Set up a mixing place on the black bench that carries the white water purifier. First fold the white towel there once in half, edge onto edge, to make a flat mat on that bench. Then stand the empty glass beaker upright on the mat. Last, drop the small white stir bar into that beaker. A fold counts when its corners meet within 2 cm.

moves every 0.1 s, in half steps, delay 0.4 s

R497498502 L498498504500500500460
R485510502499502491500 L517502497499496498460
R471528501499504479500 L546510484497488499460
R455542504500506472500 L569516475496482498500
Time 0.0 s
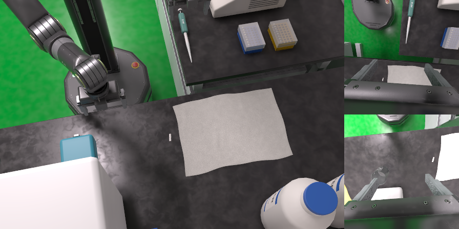C566 R453750366500600500598500520110e409722418 L519743453500600500598500520110e555681517

R447544504498506469500 L580518470497478495460
R438542509496508470500 L588522468496476498460
R432536515492510472500 L591522469496476498465
R426530521491510473500 L592522470495476496500
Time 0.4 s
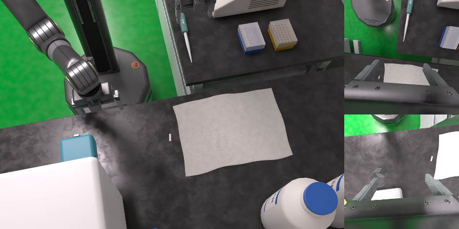C566 R449754366510599499598490518110e405727420 L526745451500600499597500526095e555679517

R422524529490510476500 L589522470495476496500
R420516534489510478500 L588522468497476495500
R421508539489510481500 L587520466497478495500
R422500545490508483500 L589522465495478496500
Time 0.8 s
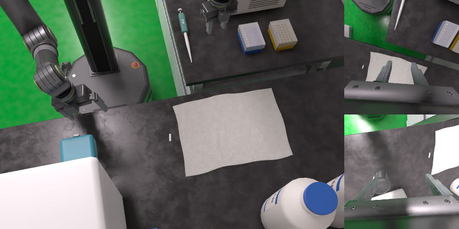C566 R436763368532594493594469513110e393745429 L546750442502600497590500543038e555689517

R425494550490508483500 L589522465495476496500
R428486555489506486500 L589522465497476495500
R434478561491504489500 L589520465497476495500
R441474561496502489500 L590520464495476496500
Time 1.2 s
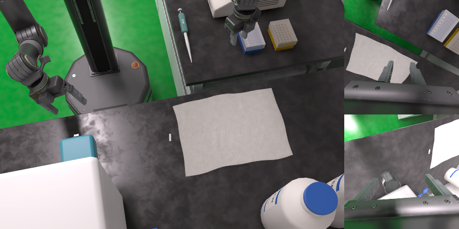C566 R418766376546587482589455509110e379759442 L566755435505600495581499558038e553704511

R446470561498500489500 L590520464494476494500
R455470553503500493500 L581520468496478493500
R467474541505500497500 L571516471497482495500
R481482526505500497500 L546510479498488497500
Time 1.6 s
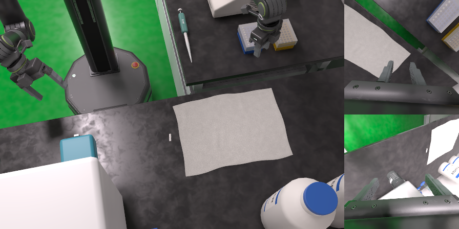C566 R405763387553581474585448510110e363767455 L584760428507600494571499570038e551714498

R491492512 L516502492
L502496499
hold
hold
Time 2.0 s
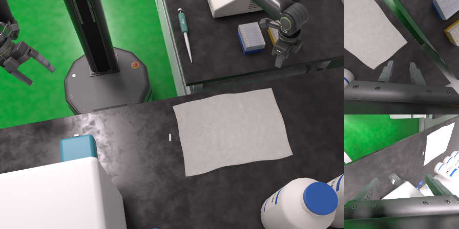C566 R395756400557578474582443509110e347768459 L604765420510599492558500582038e548715480

hold
hold
R495498499 L492494502
hold
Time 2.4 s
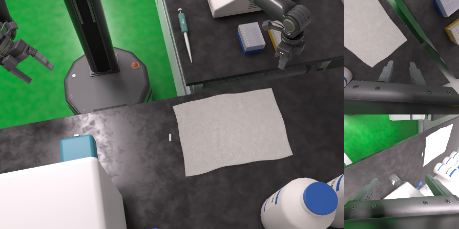C566 R395756401558578475581442508110e344768459 L605766419511599492557500582038e548714476

hold
hold
hold
hold
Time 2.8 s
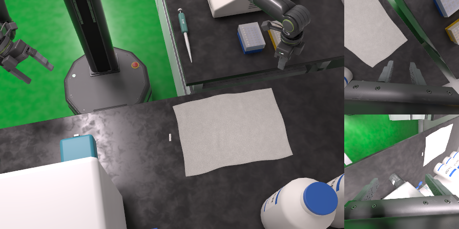C566 R395756400558578475581442508110e344767459 L605765419512599492557500582038e548714477

R496504500 L496502500
R497514502e502514496 L495512503e498514492
R497526502e504528495 L495522503e499528494
R497534502e504538495 L497534502e498536492
R498542501e505540501 L498542501e497540490
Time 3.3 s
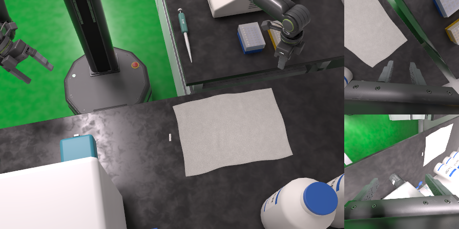C566 R395756400558578475581442508110e343767459 L605765419512599492557500582038e548714477

R498550501e507542508 L497548502e497544490
R497544502e507542503 L497542502e498542492
R497538502e503540498 L497536502e499540494
R497538502e504540495 L497534502e499538494
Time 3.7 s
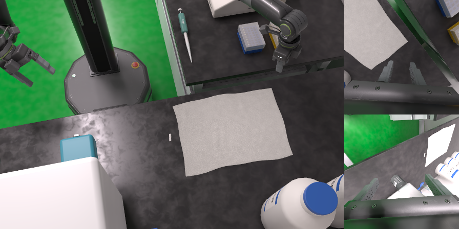C566 R395761400558578475581442508110e343773459 L604771419512599492557500582038e548719477

R498540501e505540497 L498536504e499540494
R498540501e505542497 L497540502e498540492
R498540501e505540497 L497540502e498540492
R497536502e504540495 L497534502e499538494
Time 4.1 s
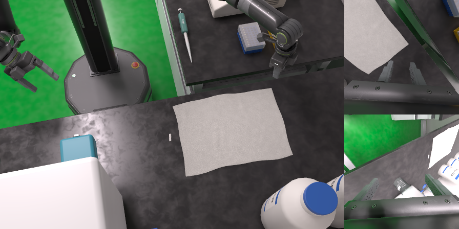C566 R395771400558578475581442508110e344782460 L604781419512599492557500582038e547729477

R497536502e504540495 L497534502e499538494
R497538502e504540495 L497534502e499538494
R498540501e505540497 L497538502e498540492
R498540501e505540497 L497538502e498540492
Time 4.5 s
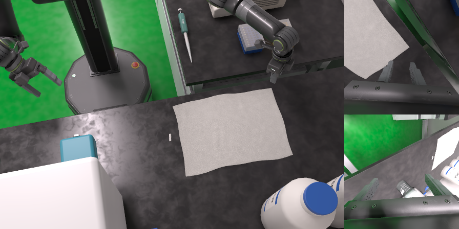C566 R395781400558578475581442508110e344791460 L604791419511599492557500582038e547738477

R498538501e504540495 L497536502e499538494
R497536502e502540496 L497534502e499538494
R497536502e503538493 L498534504e499538494
R497530502e502538487 L497528502e500536493
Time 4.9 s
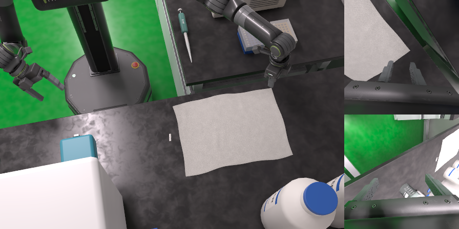C566 R395791400558578475581442508110e344800460 L604800419512599492557500582038e547747477

R498518501e502528485 L498516501e501526495
L498504501
hold
hold
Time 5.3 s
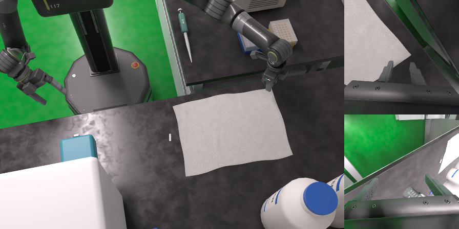C566 R395798400558578475581442508110e344809460 L604808419512599492557500582038e547756477

R497502502
hold
L497504502
L498526501
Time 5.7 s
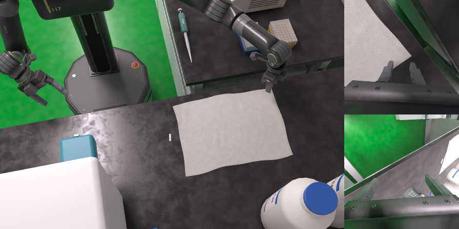C566 R395800400558578475581442508110e343812458 L605810419512599492557500582038e548759477

L500548500500498500500
L501550497
L500540500
L497526502
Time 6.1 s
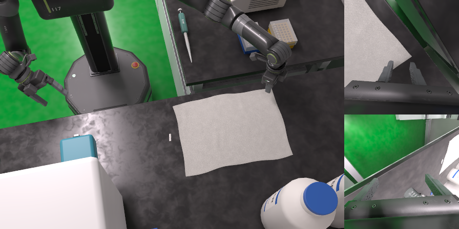C566 R395800400558578475581442508110e343812458 L605811419512599492557500582038e548759477

L497516502
hold
hold
hold
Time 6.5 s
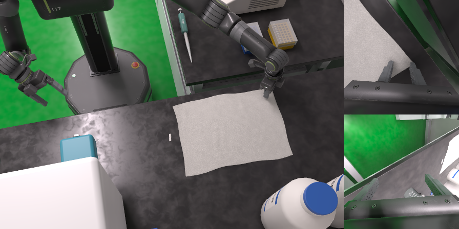C566 R395801400558578475581442508110e343812458 L605822419511599492556500583038e545762473

L498506504
L498510504
hold
hold
hold
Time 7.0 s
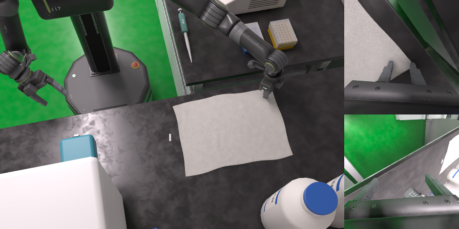C566 R395800400558578475581442508110e343812459 L605823419512599492556500583038e545762472

L498510504500500500490
L498510504500500500490
L499510505501500502490
L498510504501500502490
L498510504500500500490
L498510504500500500490
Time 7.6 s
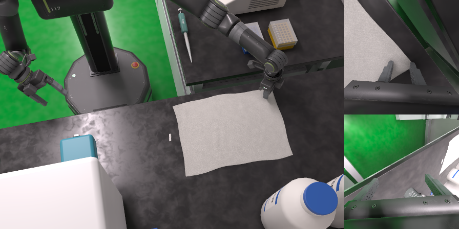C566 R394800400558578475581442508110e344812458 L605823419512599492556500583038e545762472

L498510504500500500490
L498510504500500500490
L496510505500500500491
L496510505500500500491
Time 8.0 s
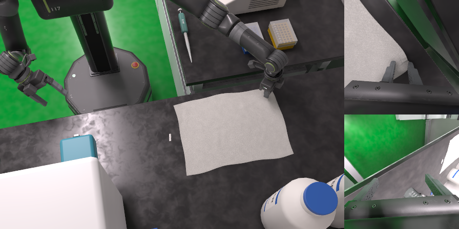C566 R394801400558578475581442508110e344812458 L605823419511599492556500583028e545762472

L496510505501500502495
L495510503501500502495
hold
hold
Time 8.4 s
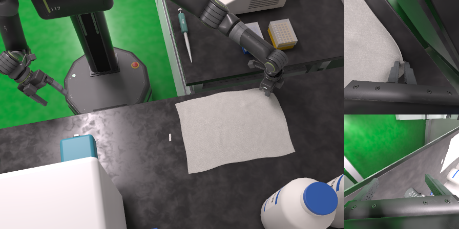C566 R394800400558578475581442508110e344812458 L605823419512599492557500582011e545762472

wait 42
L490502495
L475486478
L458474458498502501500
L447466443498508501500
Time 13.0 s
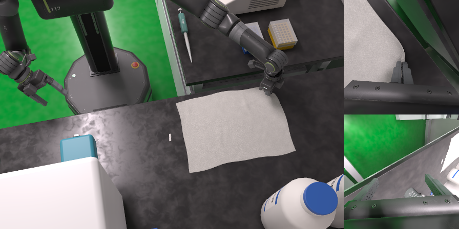C566 R394800400558578475581442508110e344812458 L605823419512599492557500582002e545762472

L437470435501514502500
L434476430501516502500
L436484433499518503500
L436490441498526501500
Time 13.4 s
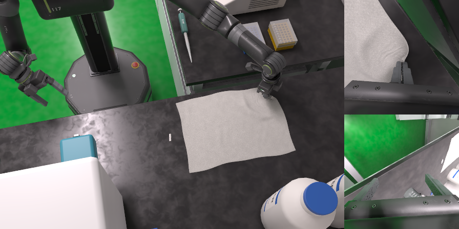C566 R395801400558578475581442508110e343812458 L601821414511599492557500582002e544763471

L437492449498532501500
L437494454499534503500
L436496459499534503500
L438498467498534501500
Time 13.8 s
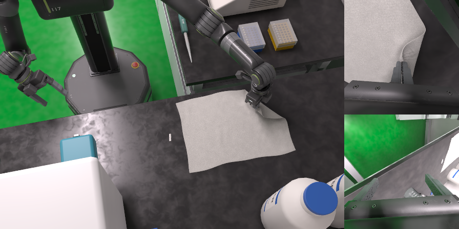C566 R395801400558578475581442508110e343812458 L587816399508599491567501575002e539765463

L439498476498536501500
L440498482497536502500
L442498489497534502500
L441498496498534501500
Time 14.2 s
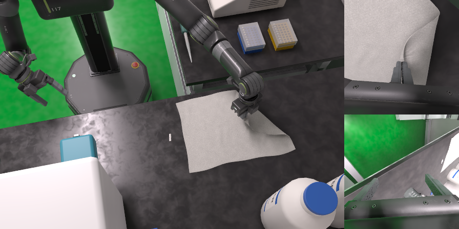C566 R395800400558578475581442508110e343812459 L573815388505599489583502555002e534768457

L441498503498536501500
L441498510497536502500
L441498515496534500500
L443500518496534500500
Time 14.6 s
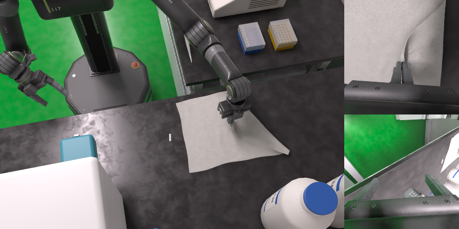C566 R395800400558578475581442508110e344812459 L561815383500599486595504531002e531773457

L445500524496536500500
L447498528494536501500
L448498529494534501500
L449500531496534500500
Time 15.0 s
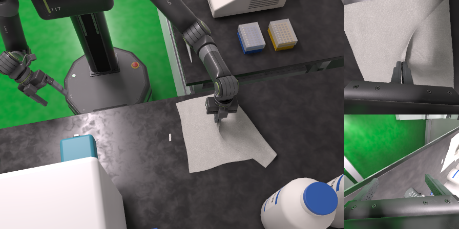C566 R395801400558578475581442508110e344812459 L550815385496599485600505508002e529779461

L447500532495534499500
L442500535493534500500
L440500536493534500500
L437500536493532500500
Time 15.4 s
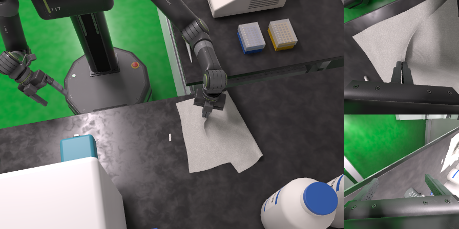C566 R395800400558578475581442508110e344812459 L536815391491598482597504477002e528784469

L453500526496524500500
L477500512
hold
hold
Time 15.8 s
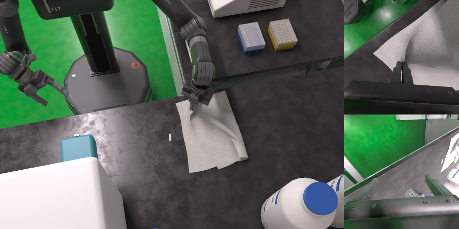C566 R395800400558578475581442508110e344812459 L524816398487597480588502452002e526790477

hold
hold
L499498503
hold
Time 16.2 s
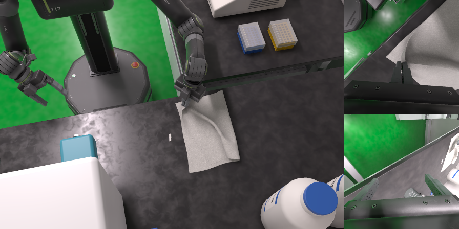C566 R395801400558578475581442508110e344812459 L518816401485597479582501443002e524792480

L501498502
hold
L499498503
hold
L497500502
L494512501499500498500
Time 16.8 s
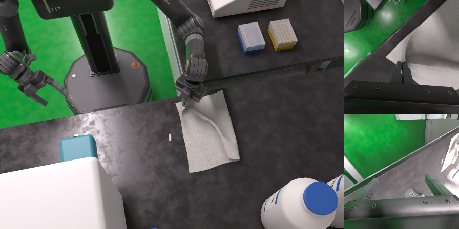C566 R395800400558578475581442508110e344812459 L518816401485597479583501444002e524792480

L490524503
L490524503499500498500
L492518502
L497510502
L498502501
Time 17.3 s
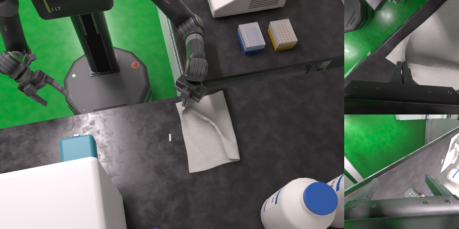C566 R395800400558578475581442508110e344812459 L518817401485597479582500443002e524793480

hold
hold
L498498501500500500536
hold
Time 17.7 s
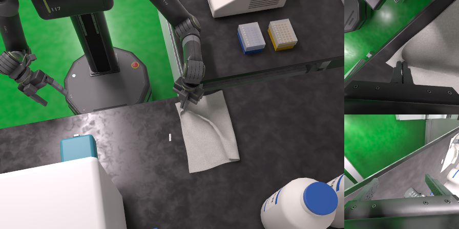C566 R395801400558578475581442508110e344812459 L517822402486597479582500443002e521795482

hold
hold
hold
hold
hold
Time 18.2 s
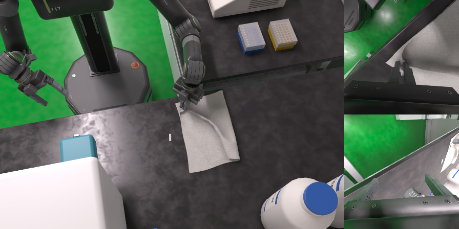C566 R395801400558578475581442508110e344812459 L517822402486597479582500443016e521795481

hold
L487498510501500502500
L468496524504500507500
L451494534507500512500
L444494539510500513500
L456498531509500511500
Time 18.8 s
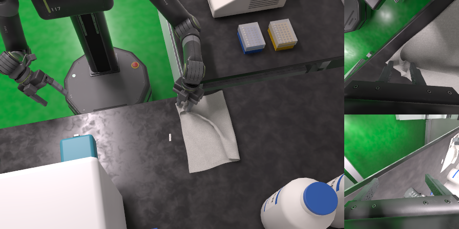C566 R395801400558578475581442508110e344812459 L517822402486597479582500443038e521795481

L479502515
L493504504
L498504501
L498488501
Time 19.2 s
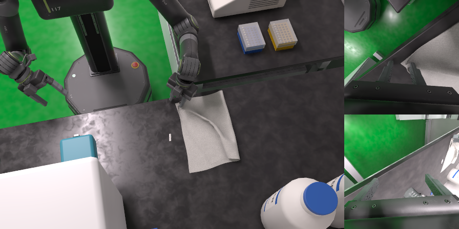C566 R395800400558578475581442508110e344812459 L508821408479596484582509444038e518798484

L499460503498500501500
L500438500496500505500
L498430501491500508500
L499446503491500508500
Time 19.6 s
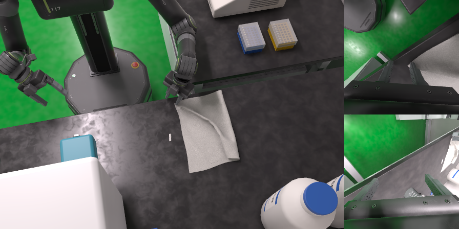C566 R395800400558578475581442508110e344812459 L505822410477596485582511444038e517799485

L499474503
hold
hold
L498498501
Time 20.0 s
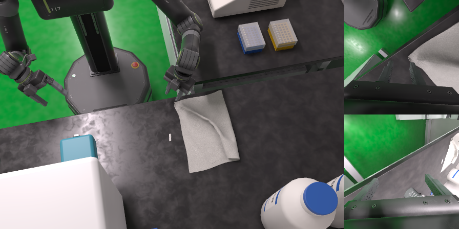C566 R395801400558578475581442508110e344812459 L505812410474595483582512444038e524793484

L505498492499492498495
L517500474501478497500
L525502459501466497500
L525504457501464497500
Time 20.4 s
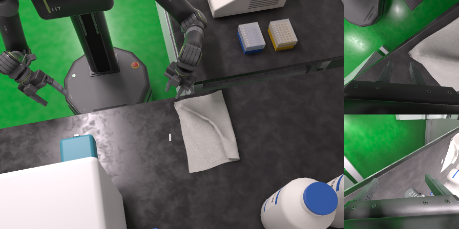C566 R395801400558578475581442508110e344812459 L505807410472594480581513443038e527791485

L526504458500464496500
L529502459500462496500
L527502460500462496500
L527502460500464496500
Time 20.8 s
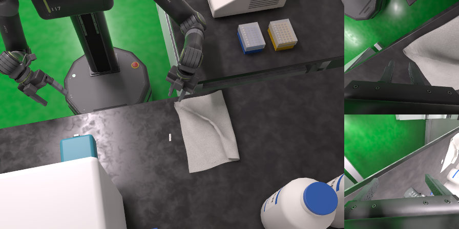C566 R395800400558578475581442508110e344812459 L509808405476594477589512456033e526791481

L527502460500464496500
L526502458501464497500
L527502460501464497500
L527502460500464496500
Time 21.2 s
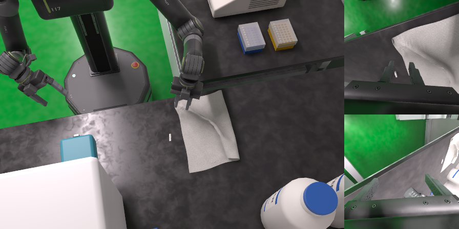C566 R395800400558578475581442508110e344812459 L514809396485595472597510480033e523791475

L528502462500464496500
L527502460500462496500
L527500460500462496500
L527500463500464496500
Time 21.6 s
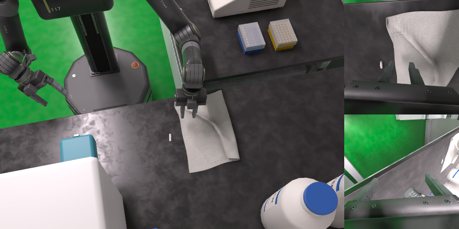C566 R395801400558578475581442508110e344812459 L521810385496595470599507511033e520791467

L527502463498464497500
L528502462498464497500
L527502463501464497500
L527500463501464497500
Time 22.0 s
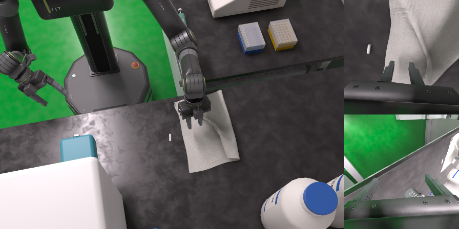C566 R395801400558578475581442508110e344812459 L527811377506595470593505535033e516789458

L527500463500464496500
L527502463500464496500
L527502463500464496500
L525500464500464496500
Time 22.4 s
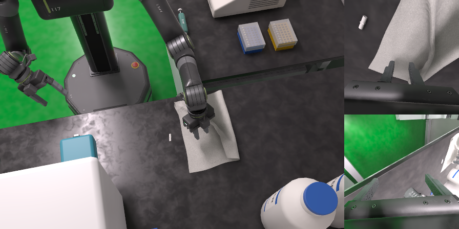C566 R395801400558578475581442508110e344812459 L533812368516595473580503560033e513784449

L523504465501464497500
L524512469501466497500
L515524479498476497500
L506538491499490498500
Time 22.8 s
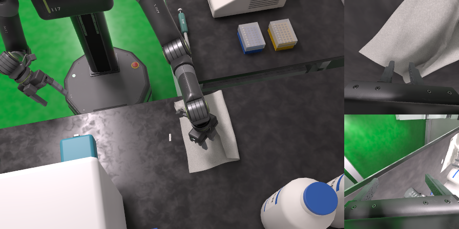C566 R395801400558578475581442508110e344812459 L541813358526595481558501582033e509777439

L502538499
L499524503
L498510504
hold
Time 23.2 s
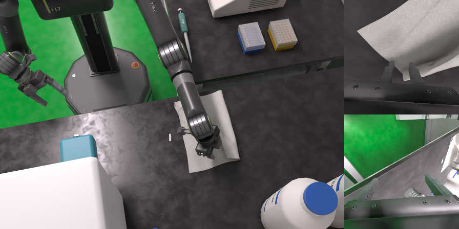C566 R394801400558578475581442508110e344812459 L545815352531594488538499593033e505764428

hold
hold
L497502507500500500490
L497502507500500500490
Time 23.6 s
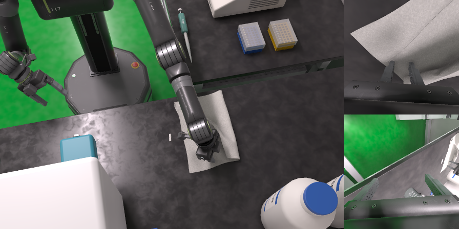C566 R394800400558578475581442508110e344812459 L546822350532594488536499593033e504761426

L497502507500500500490
L497502507500500500490
L500502507501500502490
L500502507501500502490
L498502508500500500490
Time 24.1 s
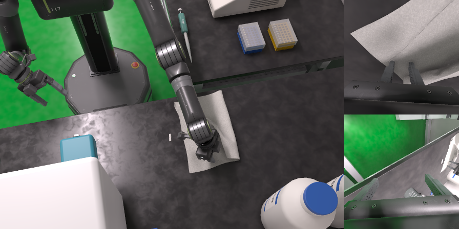C566 R394801400558578475581442508110e344812459 L546822350532594488536500593027e504762426

L498502508502500499493
L498502508503500501493
L497502507501500502493
hold
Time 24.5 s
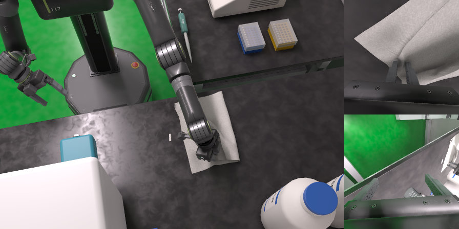C566 R394801400558578475581442508110e344812459 L546822350532594488536500593013e504762426

L500502507500500500495
hold
hold
hold
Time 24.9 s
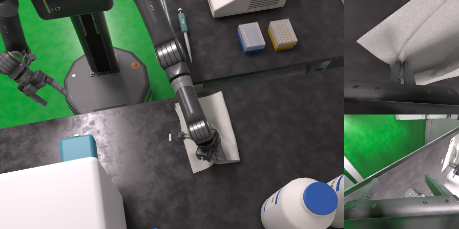C566 R394801400558578475581442508110e344812459 L546822350532594488536500593003e504761426

hold
hold
hold
hold
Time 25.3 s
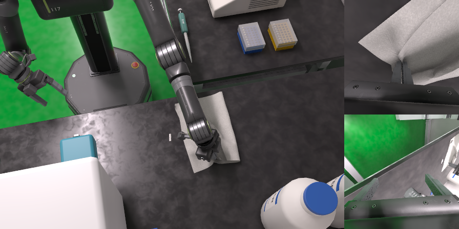C566 R394801400558578475581442508110e344812459 L546822350532594488536500593002e504762426

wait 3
L494492506
L486472504500504500500
L470462497500512500500
L447472490500524500500
L434484484500530500500
L437490484500528500500
L453492488500520500500
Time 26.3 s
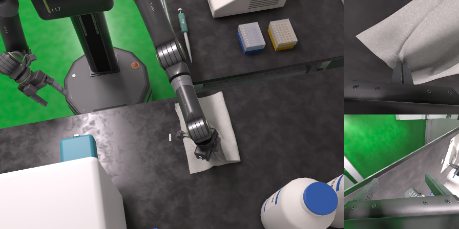C566 R395801400558578475581442508110e344812459 L544819350532594487538500593002e504764427

L477496497500510500500
hold
hold
hold
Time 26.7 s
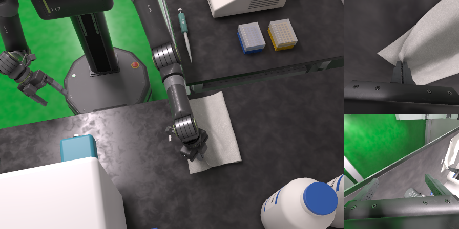C566 R394801400558578475581442508110e344812459 L531816346529594481556500583002e500769428

hold
L494518494498500501500
L490538487
L490534492498502501500
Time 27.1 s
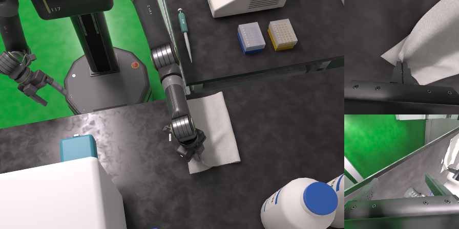C566 R394801400558578475581442508110e344812459 L530816346528594480558500582002e499770429

L495518499
hold
hold
L500502504
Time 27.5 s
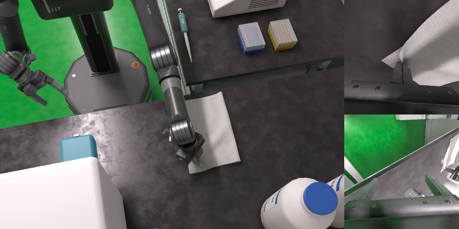C566 R394801400558578475581442508110e344812459 L528821344527594480558500582002e497769427

hold
L499502503500500500531
L495502496
L489502490
L488502488
L488500491
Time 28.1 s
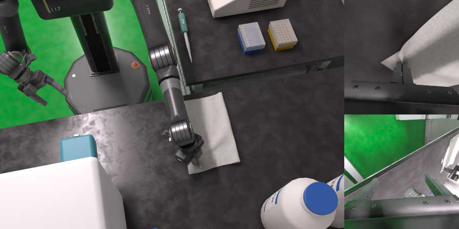C566 R394801400558578475581442508110e344812459 L528822344527594479558501581002e497769427

L492496495
L495488499
L495468499
L495448499
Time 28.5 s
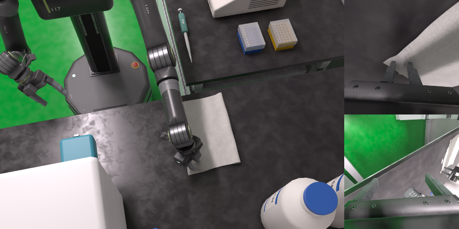C566 R394801400558578475581442508110e344812459 L527822341527594479558501581033e495766425

L497438502
L498442504
L500466504
hold
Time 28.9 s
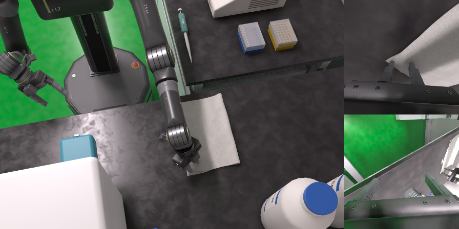C566 R395801400558578475581442508110e344812459 L525820340527594479558501581033e495764423

L499498503
hold
L495496503498502501540
L474494507493512500540
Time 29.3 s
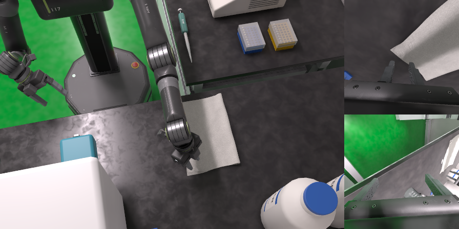C566 R394800400558578475581442508110e344812459 L525809339527594479558501581033e496763423

L451492508486524497540
L440492508482530497540
L437490508480530498540
L439490507482530497540
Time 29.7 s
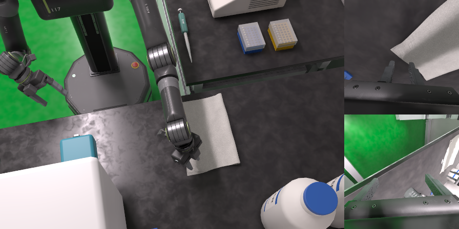C566 R394801400558578475581442508110e344812459 L525809339527594479558501581033e496763423

L439490507482532497540
L439490507482530497531
L439490507482530497500
L439490507482530497500
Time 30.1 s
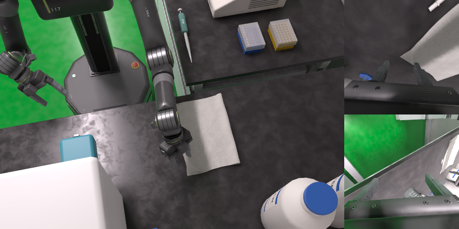C566 R394800400558578475581442508110e344812459 L513807341523590462574510567064e493778432

L438490509482530497500
L438488509480530498500
L437488508481530500500
L437490508483530499500
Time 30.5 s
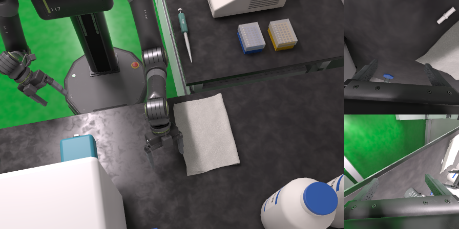C566 R394801400558578475581442508110e344812459 L499805342514583445588516546110e488788439

L438490509482532497500
L436488510482532497500
L436488510482530497500
L436488510482530497500
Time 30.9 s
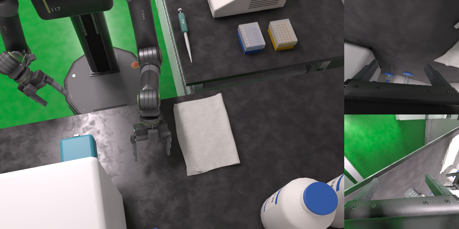C566 R394801400558578475581442508110e344812459 L485802344501574432596519522110e482795446

L437488512482530497500
L437488512480530498500
L437490512480530498500
L437488512482530497500
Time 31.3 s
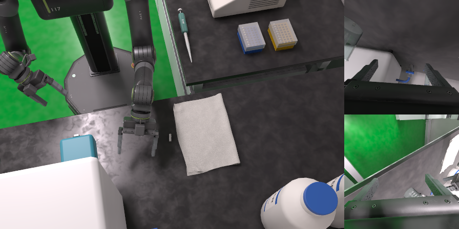C566 R394801400558578475581442508110e344812459 L471800346485564425598518496110e476800451

L437488515483532499500
L437488515483532499500
L437490515482530497500
L437490515482530497500
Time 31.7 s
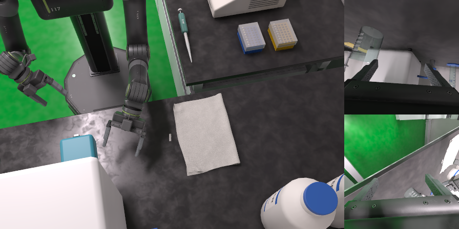C566 R394801400558578475581442508110e344812459 L459798348471554421596514474110e470803456

L443490514483528499500
L466492509490518499500
L490496506
hold
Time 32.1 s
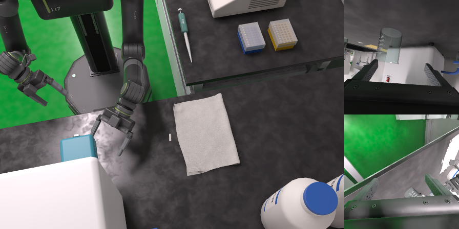C566 R394801400558578475581442508110e344812459 L443796351451543424585506448110e464804458

hold
hold
hold
hold
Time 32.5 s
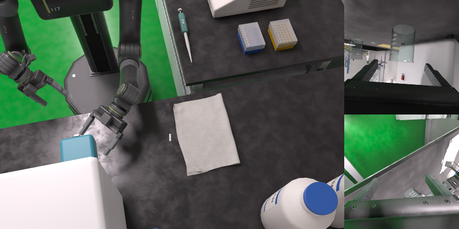C566 R394801400558578475581442508110e344812459 L435795353441538428577500437110e461804458

L504500502
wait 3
L479512477498500501500
L458526450
L446532437
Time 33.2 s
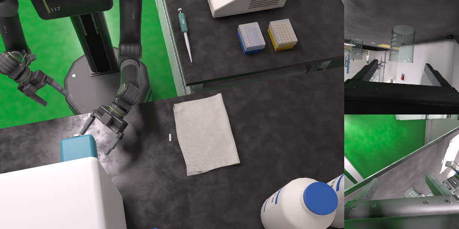C566 R394801400558578475581442508110e344812459 L436795353441538429577501437110e462804459

L445532435497500499500
L455526448
L468518463
L484508482
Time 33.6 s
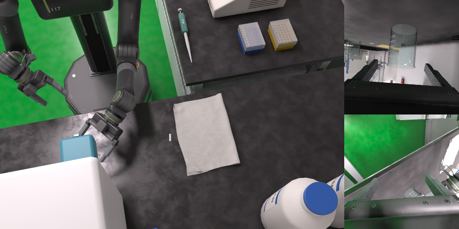C566 R394801400558578475581442508110e344812459 L431798347441537428577501437110e459802455

hold
hold
hold
L501498502500500500462
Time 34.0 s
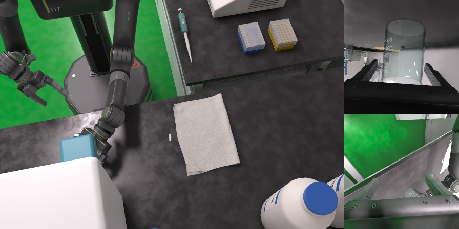C566 R394801400558578475581442508110e344812459 L420804335441537428577500437110e456796447

hold
hold
hold
hold
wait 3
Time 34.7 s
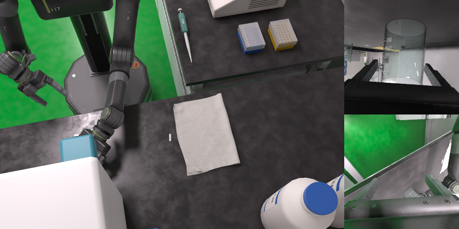C566 R394801400558578475581442508110e344812459 L420804334441537428577500437102e455796447

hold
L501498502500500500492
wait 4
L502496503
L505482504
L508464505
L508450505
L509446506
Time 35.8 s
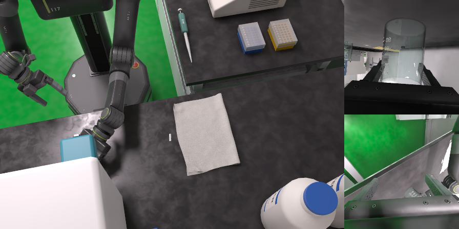C566 R394801400558578475581442508110e344812459 L420804334441537428577500437079e456795446

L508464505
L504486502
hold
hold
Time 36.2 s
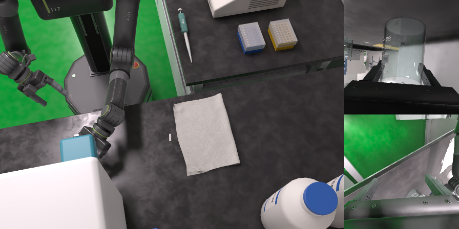C566 R394801400558578475581442508110e344812459 L421800335441537428577500437079e456795446

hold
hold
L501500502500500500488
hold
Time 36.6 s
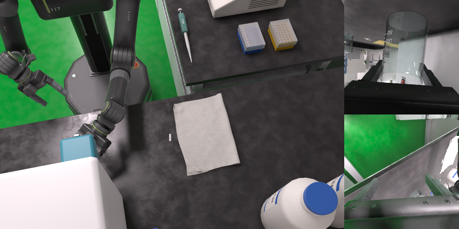C566 R394801400558578475581442508110e344812459 L422794335441537428577500437084e457794445

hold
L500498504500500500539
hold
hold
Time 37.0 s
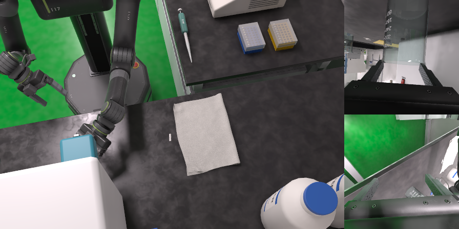C566 R394801400558578475581442508110e344812459 L422794335441537428577500437082e456794445

L501498502
hold
hold
hold
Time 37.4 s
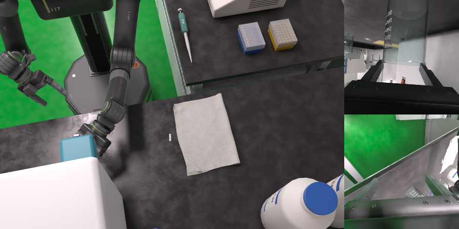C566 R394801400558578475581442508110e344812459 L422794335441537428577500437092e456795445

hold
L510496513
L529490536
L542496554
L545522555
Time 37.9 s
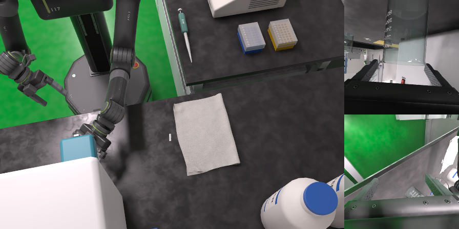C566 R394801400558578475581442508110e344812459 L422794335441537428577500437110e456794445

L526542531
L488542484
L460534449
L458524450
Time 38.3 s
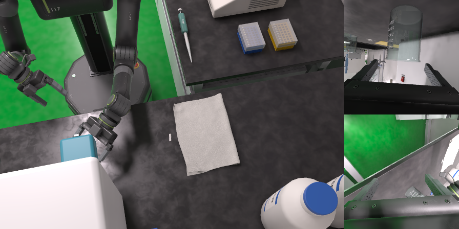C566 R394801400558578475581442508110e344812459 L428794343441537428577500437110e458798450

L471516468
L488504488
hold
hold
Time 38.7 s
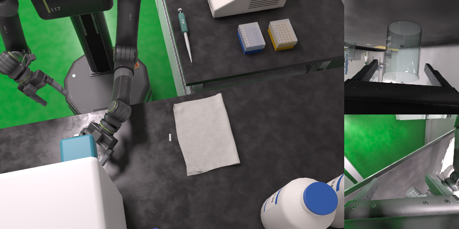C566 R394801400558578475581442508110e344812459 L426802340441537428577500437110e458799450

hold
L501500502502500499462
hold
hold
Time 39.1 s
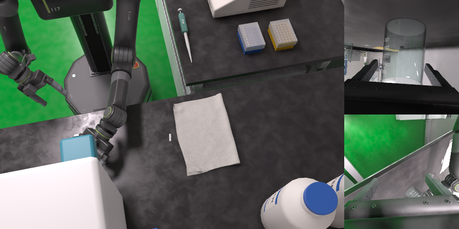C566 R394801400558578475581442508110e344812459 L422804335441537428577500437110e457796447

hold
hold
hold
hold
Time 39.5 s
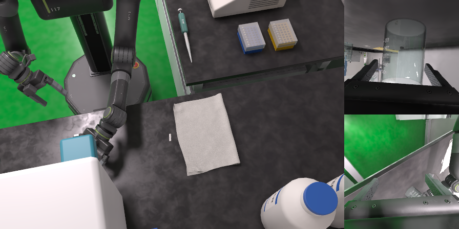C566 R394801400558578475581442508110e344812459 L422804335441538428577500437110e457796447

hold
hold
hold
hold
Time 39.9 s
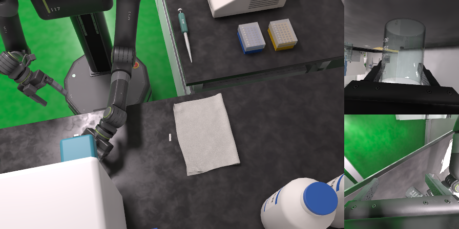C566 R394801400558578475581442508110e344812459 L422804335441538428577500437077e457796447

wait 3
L502490503
L505476504
L508460505
L510448505
L509450504
L505472504
hold
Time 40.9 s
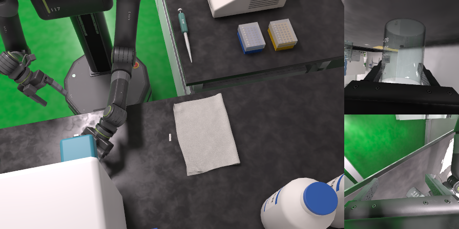C566 R394801400558578475581442508110e344812459 L423801336441538428577500437077e457796447

L501498502
hold
L515496505498498501500
L547498512498494501500
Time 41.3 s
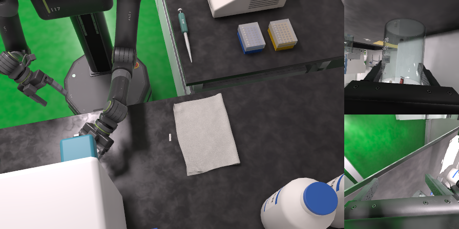C566 R394801400558578475581442508110e344812459 L424794336441538428577500437077e458795445

L579498518500488500500
L600498522500484500500
L607498522500484500500
L608498521500484500500
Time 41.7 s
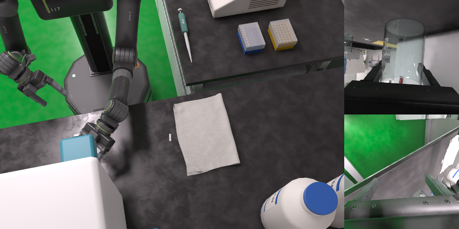C566 R394801400558578475581442508110e344812459 L427794336442537428578500438077e459795446

L608496521497482499500
L608498521497482499500
L607498522500482500500
L607498522500482500500
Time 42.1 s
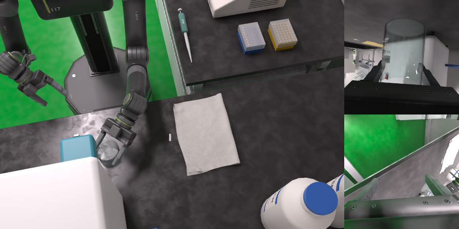C566 R394801400558578475581442508110e344812459 L449794340451538422585500447077e470800451

L607498522500482500500
L608498521500482500500
L607498522500484500500
L607498522499484498500
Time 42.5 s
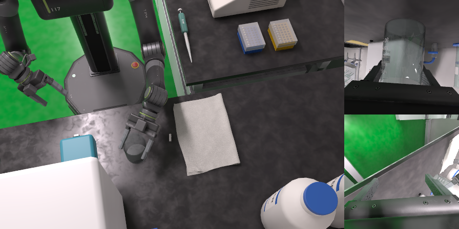C566 R394801400558578475581442508110e344812459 L473794344462537415591500459077e486802457

L607498522497482499500
L608498524500482500500
L606498525500482500500
L605496523500482500500
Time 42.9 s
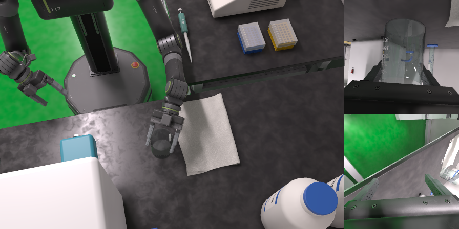C566 R394801400558578475581442508110e344812459 L494794348472538412595500469077e502800464

L601504521500482500500
L591518520499484498500
L569532517499488498500
L534538510
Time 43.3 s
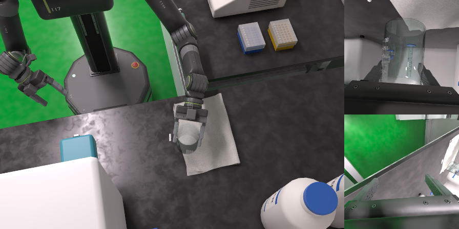C566 R395801400558578475581442508110e344812459 L518794352484537409598500482077e517795472

L508534505500498500500
L498522501
L497508502
L497500502
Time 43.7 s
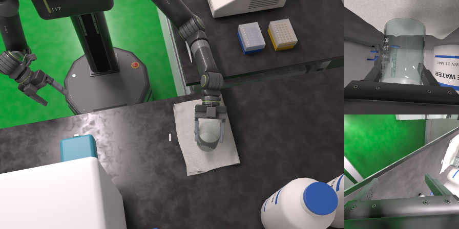C566 R395800400558578475581442508110e344812459 L538798356494537407600500494077e525791477

hold
hold
hold
hold
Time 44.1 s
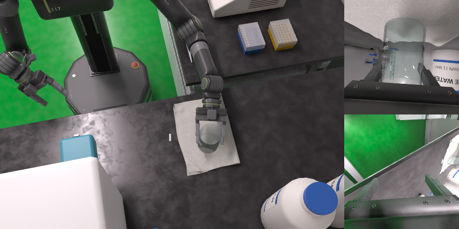C566 R395801400558578475581442508110e344812459 L540804356495537407600500495077e523792478

L496496500
hold
L496496500
hold
L497496502
L497496502500500500533
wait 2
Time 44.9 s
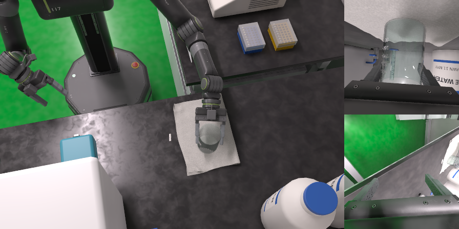C566 R395801400558578475581442508110e344812459 L539804356495537407600500495077e523792478

hold
hold
hold
hold
hold
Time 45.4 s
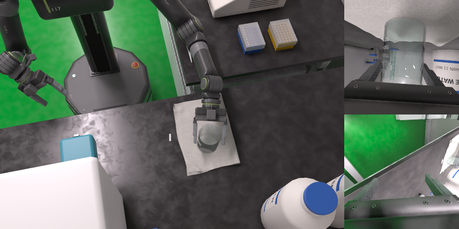C566 R395800400558578475581442508110e344812459 L539804356495537407600500495098e523792478

L498496504
L500488523
L501480548
L502470573
L501464586
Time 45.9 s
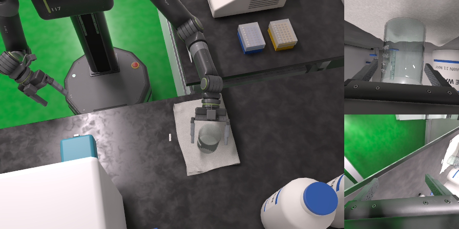C566 R395801400558578475581442508110e344812459 L539804356495537407600500495110e523792478

L488468577506500499500
L471478557516500500500
L456490531526500501500
L447498513531498500500
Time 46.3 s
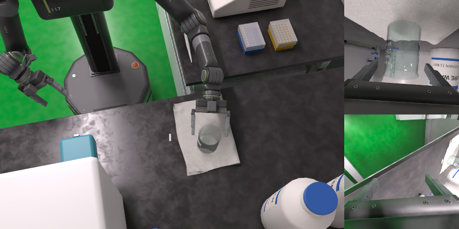C566 R395801400558578475581442508110e344812459 L540800366495537407600500495110e528791488

L444502504535498500500
L443504502535498500500
L446506500535498500500
L450510498535498500500
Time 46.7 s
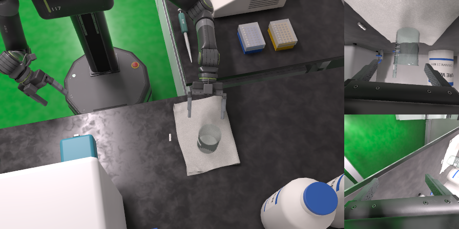C566 R395800400558578475581442508110e343812459 L536795378496545411600500495110e533787498

L453514491535498500500
L457518486535498500500
L459522483537498499500
L463524481537496499500
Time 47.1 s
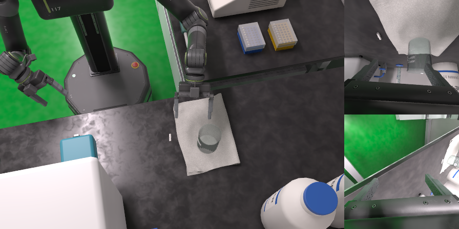C566 R395801400558578475581442508110e344812458 L523797379497569427600501497110e527791485

L463524478535496500500
L465524477535498500500
L465524477535498500500
L466524478533498501500
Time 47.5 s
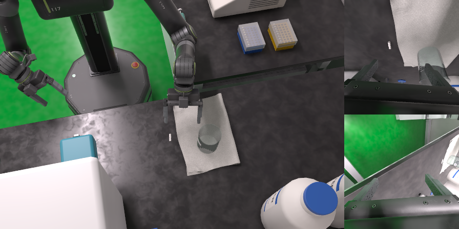C566 R395801400558578475581442508110e344812459 L514801376499585448600501499110e515794466

L476514487522498501500
hold
L499498503
L502498503499500498500
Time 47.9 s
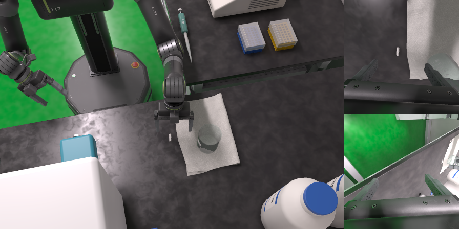C566 R394801400558578475581442508110e344812459 L506807370500596473600500502110e502790449

hold
L498498501
L498500501500500500460
L498508501500500500460
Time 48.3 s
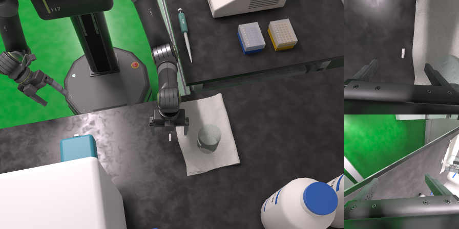C566 R394801400558578475581442508110e344812459 L503809368500598483600500502110e498788443

L501516502500500500460
L501522502
L501524502500500500460
L499526503500500500460
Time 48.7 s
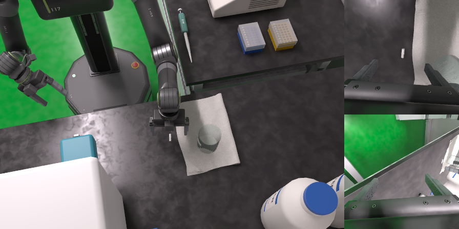C566 R394801400558578475581442508110e344812459 L503809369501598483600500502110e498788443

L499526503500500500460
L499524503500500500473
L501522502
L500518500
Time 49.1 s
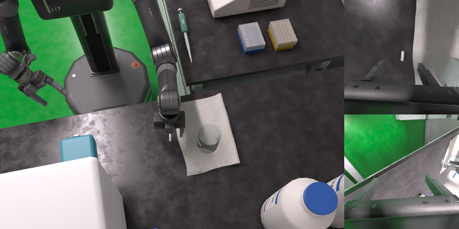C566 R394801400558578475581442508110e344812459 L503813368501599483600500502076e497789445

L498514501
L499512503
L501508502
L501504502
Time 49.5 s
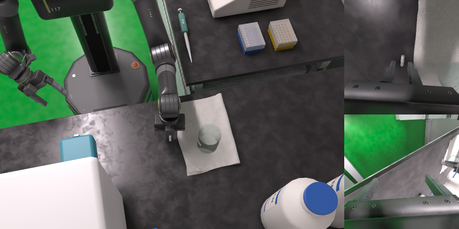C566 R394801400558578475581442508110e344812459 L503819369500599483600500502027e496791446

hold
hold
hold
hold
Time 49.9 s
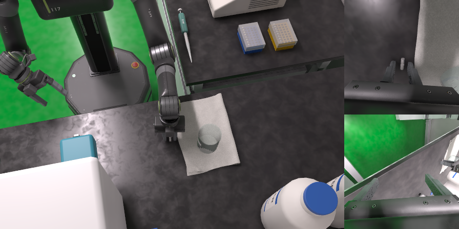C566 R394801400558578475581442508110e344812459 L503823368500599483600500502027e495792447

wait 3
L501500502498500501472
hold
L500498504500500500500
hold
hold
L498498501
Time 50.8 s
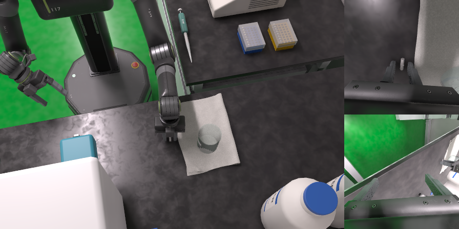C566 R394801400558578475581442508110e344812459 L503823368500598483600500502027e496792447

hold
hold
hold
hold
hold
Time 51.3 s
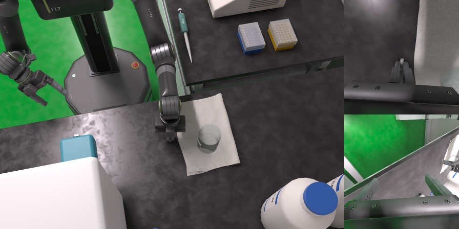C566 R394801400558578475581442508110e344812459 L504823369500599483600500502007e496792447

hold
L499490503
L499466503
L501442502
L501422502
L508410498497500499500
L525412494492500495500
L543418490486500492500
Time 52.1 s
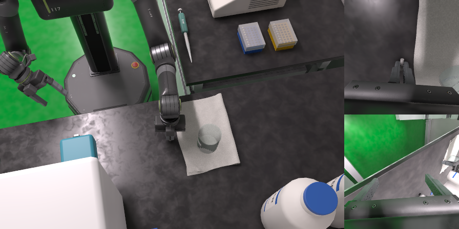C566 R394801400558578475581442508110e344812459 L503822369500599483600500502007e496791447

L562430486477500488500
L571442483476500487500
L572458484485500490500
L567472487497500495500
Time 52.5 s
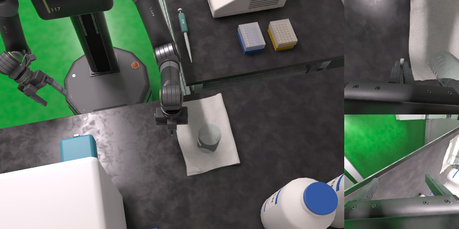C566 R394801400558578475581442508110e344812459 L506802368502598480600499502007e501785442

L554486493513498502500
L546494498526498508500
L543500502531500509500
L543502502531500509500
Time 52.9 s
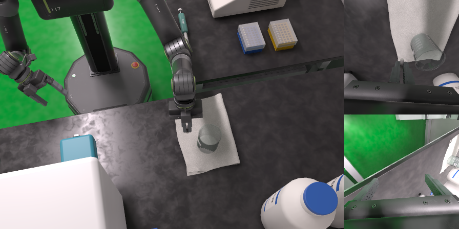C566 R395800400558578475581442508110e344812459 L519790364509594466600492503007e512779443

L543502502531500509500
L536500502526500508500
L516498504
L502498503503500501500
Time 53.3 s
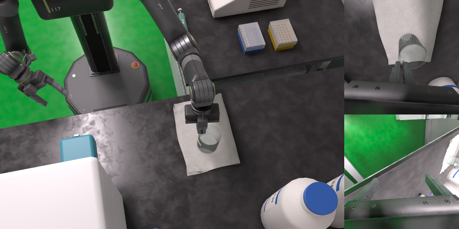C566 R394801400558578475581442508110e344812459 L533788362505598482600495502007e516767437

hold
hold
L497530502
L495562503499498498500
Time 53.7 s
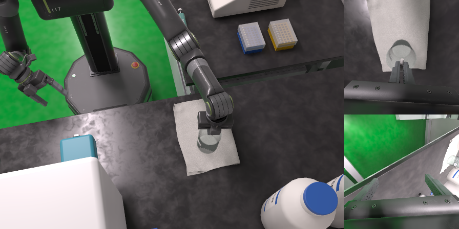C566 R395801400558578475581442508110e344812459 L540789362499600499600501502007e516754429

L496576505
L497570502
L497562502
L498552504
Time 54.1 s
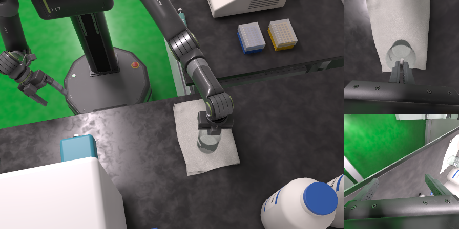C566 R395800400558578475581442508110e344812459 L540791362499600500600501502007e516754429

L498528504
L497506502
L497496502502500499500
hold
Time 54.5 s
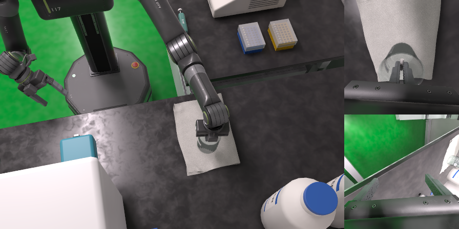C566 R395801400558578475581442508110e344812459 L540807362500600500600500503007e514761431

hold
L498498504
hold
hold
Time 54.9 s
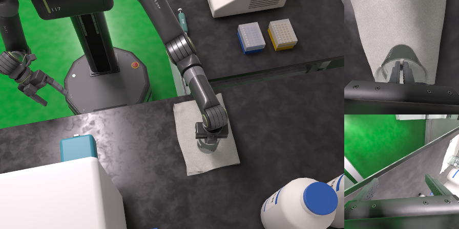C566 R395800400558578475581442508110e344812459 L540812362500600500600500503007e513761431

L496496505
hold
hold
hold
L498498504499500498513
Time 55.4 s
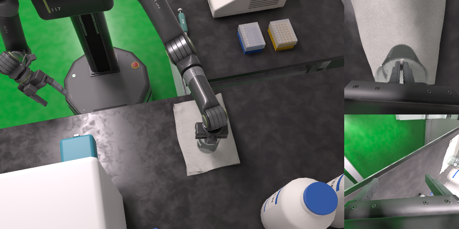C566 R395801400558578475581442508110e344812459 L540811362500600500600500503007e513761431

hold
hold
hold
hold
hold
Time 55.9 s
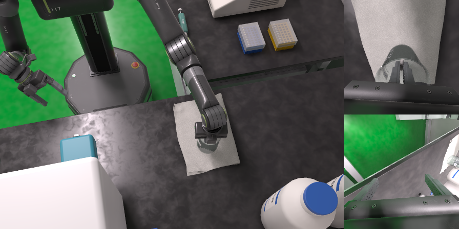C566 R395801400558578475581442508110e344812459 L539811362501600500600499503007e513762431

hold
hold
hold
hold
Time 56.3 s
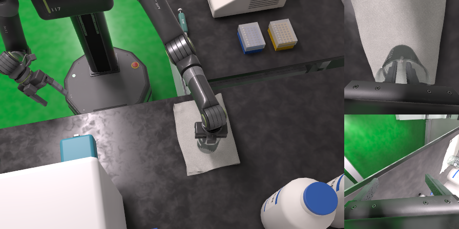C566 R395801400558578475581442508110e344812459 L539811363501600500600499503020e513762431

L498486501
L498464501
L499440503498500501500
L499426503
L499420503
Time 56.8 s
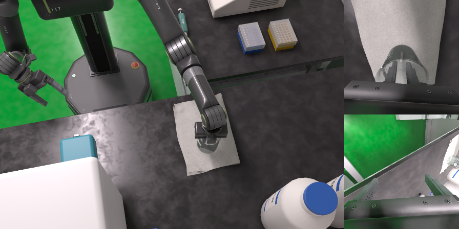C566 R395801400558578475581442508110e344812459 L539811363501600500600499503020e513762431

L499418503
L498438501
L499470503
L498492504
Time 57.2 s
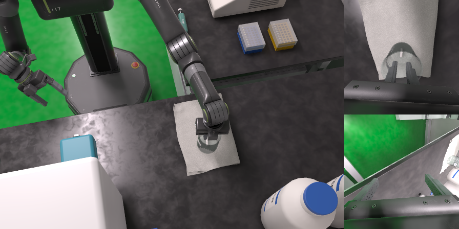C566 R395801400558578475581442508110e344812459 L540800362500600499600500503020e515759431

hold
hold
L494492513487500501540
L487486524473500502540
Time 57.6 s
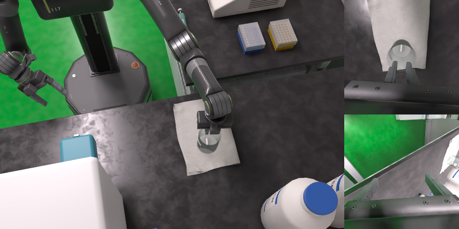C566 R394801400558578475581442508110e344812459 L540788362500600499600500503020e516754429

L485482533468502501540
L485480533469502502540
L478480537476502510540
L473478544484502517540
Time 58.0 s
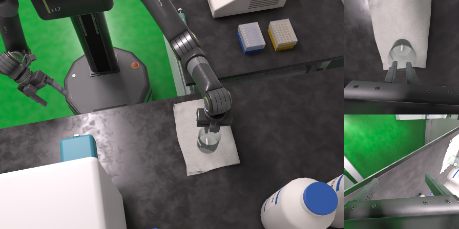C566 R394801400558578475581442508110e344812459 L539787363500600495600500503020e517757431

L472474550493502523540
L473476549498502524535
L484484531500502516500
L493492511500500507500
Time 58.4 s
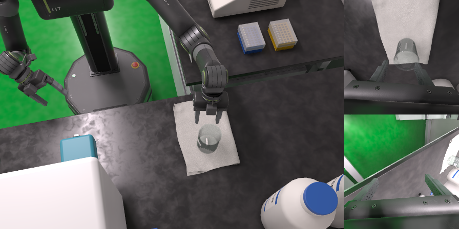C566 R395800400558578475581442508110e344812459 L535783371495596473600506501068e526768446

L496498500
hold
hold
hold
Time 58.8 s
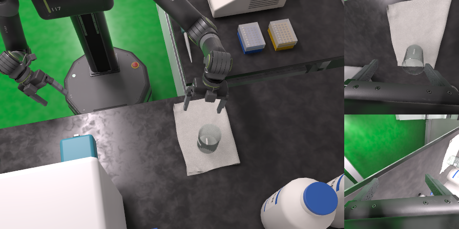C566 R395800400558578475581442508110e344812459 L531779379482594471598518500110e533768456

hold
L498498501
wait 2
L498496501
hold
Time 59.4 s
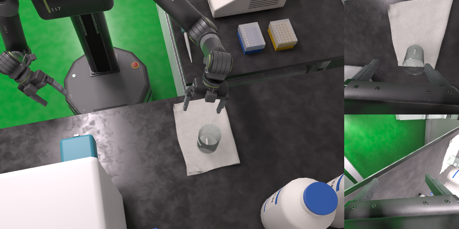C566 R395800400558578475581442508110e344812459 L531779379481594471598519500110e534768456

hold
hold
hold
hold
hold
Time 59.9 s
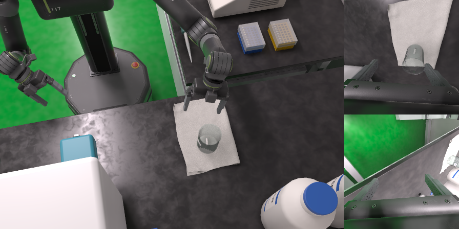C566 R395801400558578475581442508110e344812459 L531779379481594471598519500110e533768456

hold
hold
hold
hold
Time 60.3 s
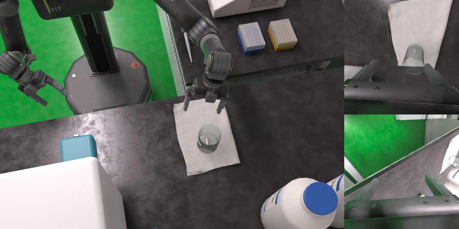C566 R395801400558578475581442508110e344812459 L531779379481594471598519500110e533768456

hold
hold
hold
hold
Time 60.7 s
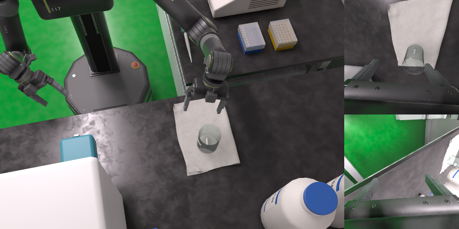C566 R395801400558578475581442508110e344812459 L531779379481594471598519500110e533768456

done
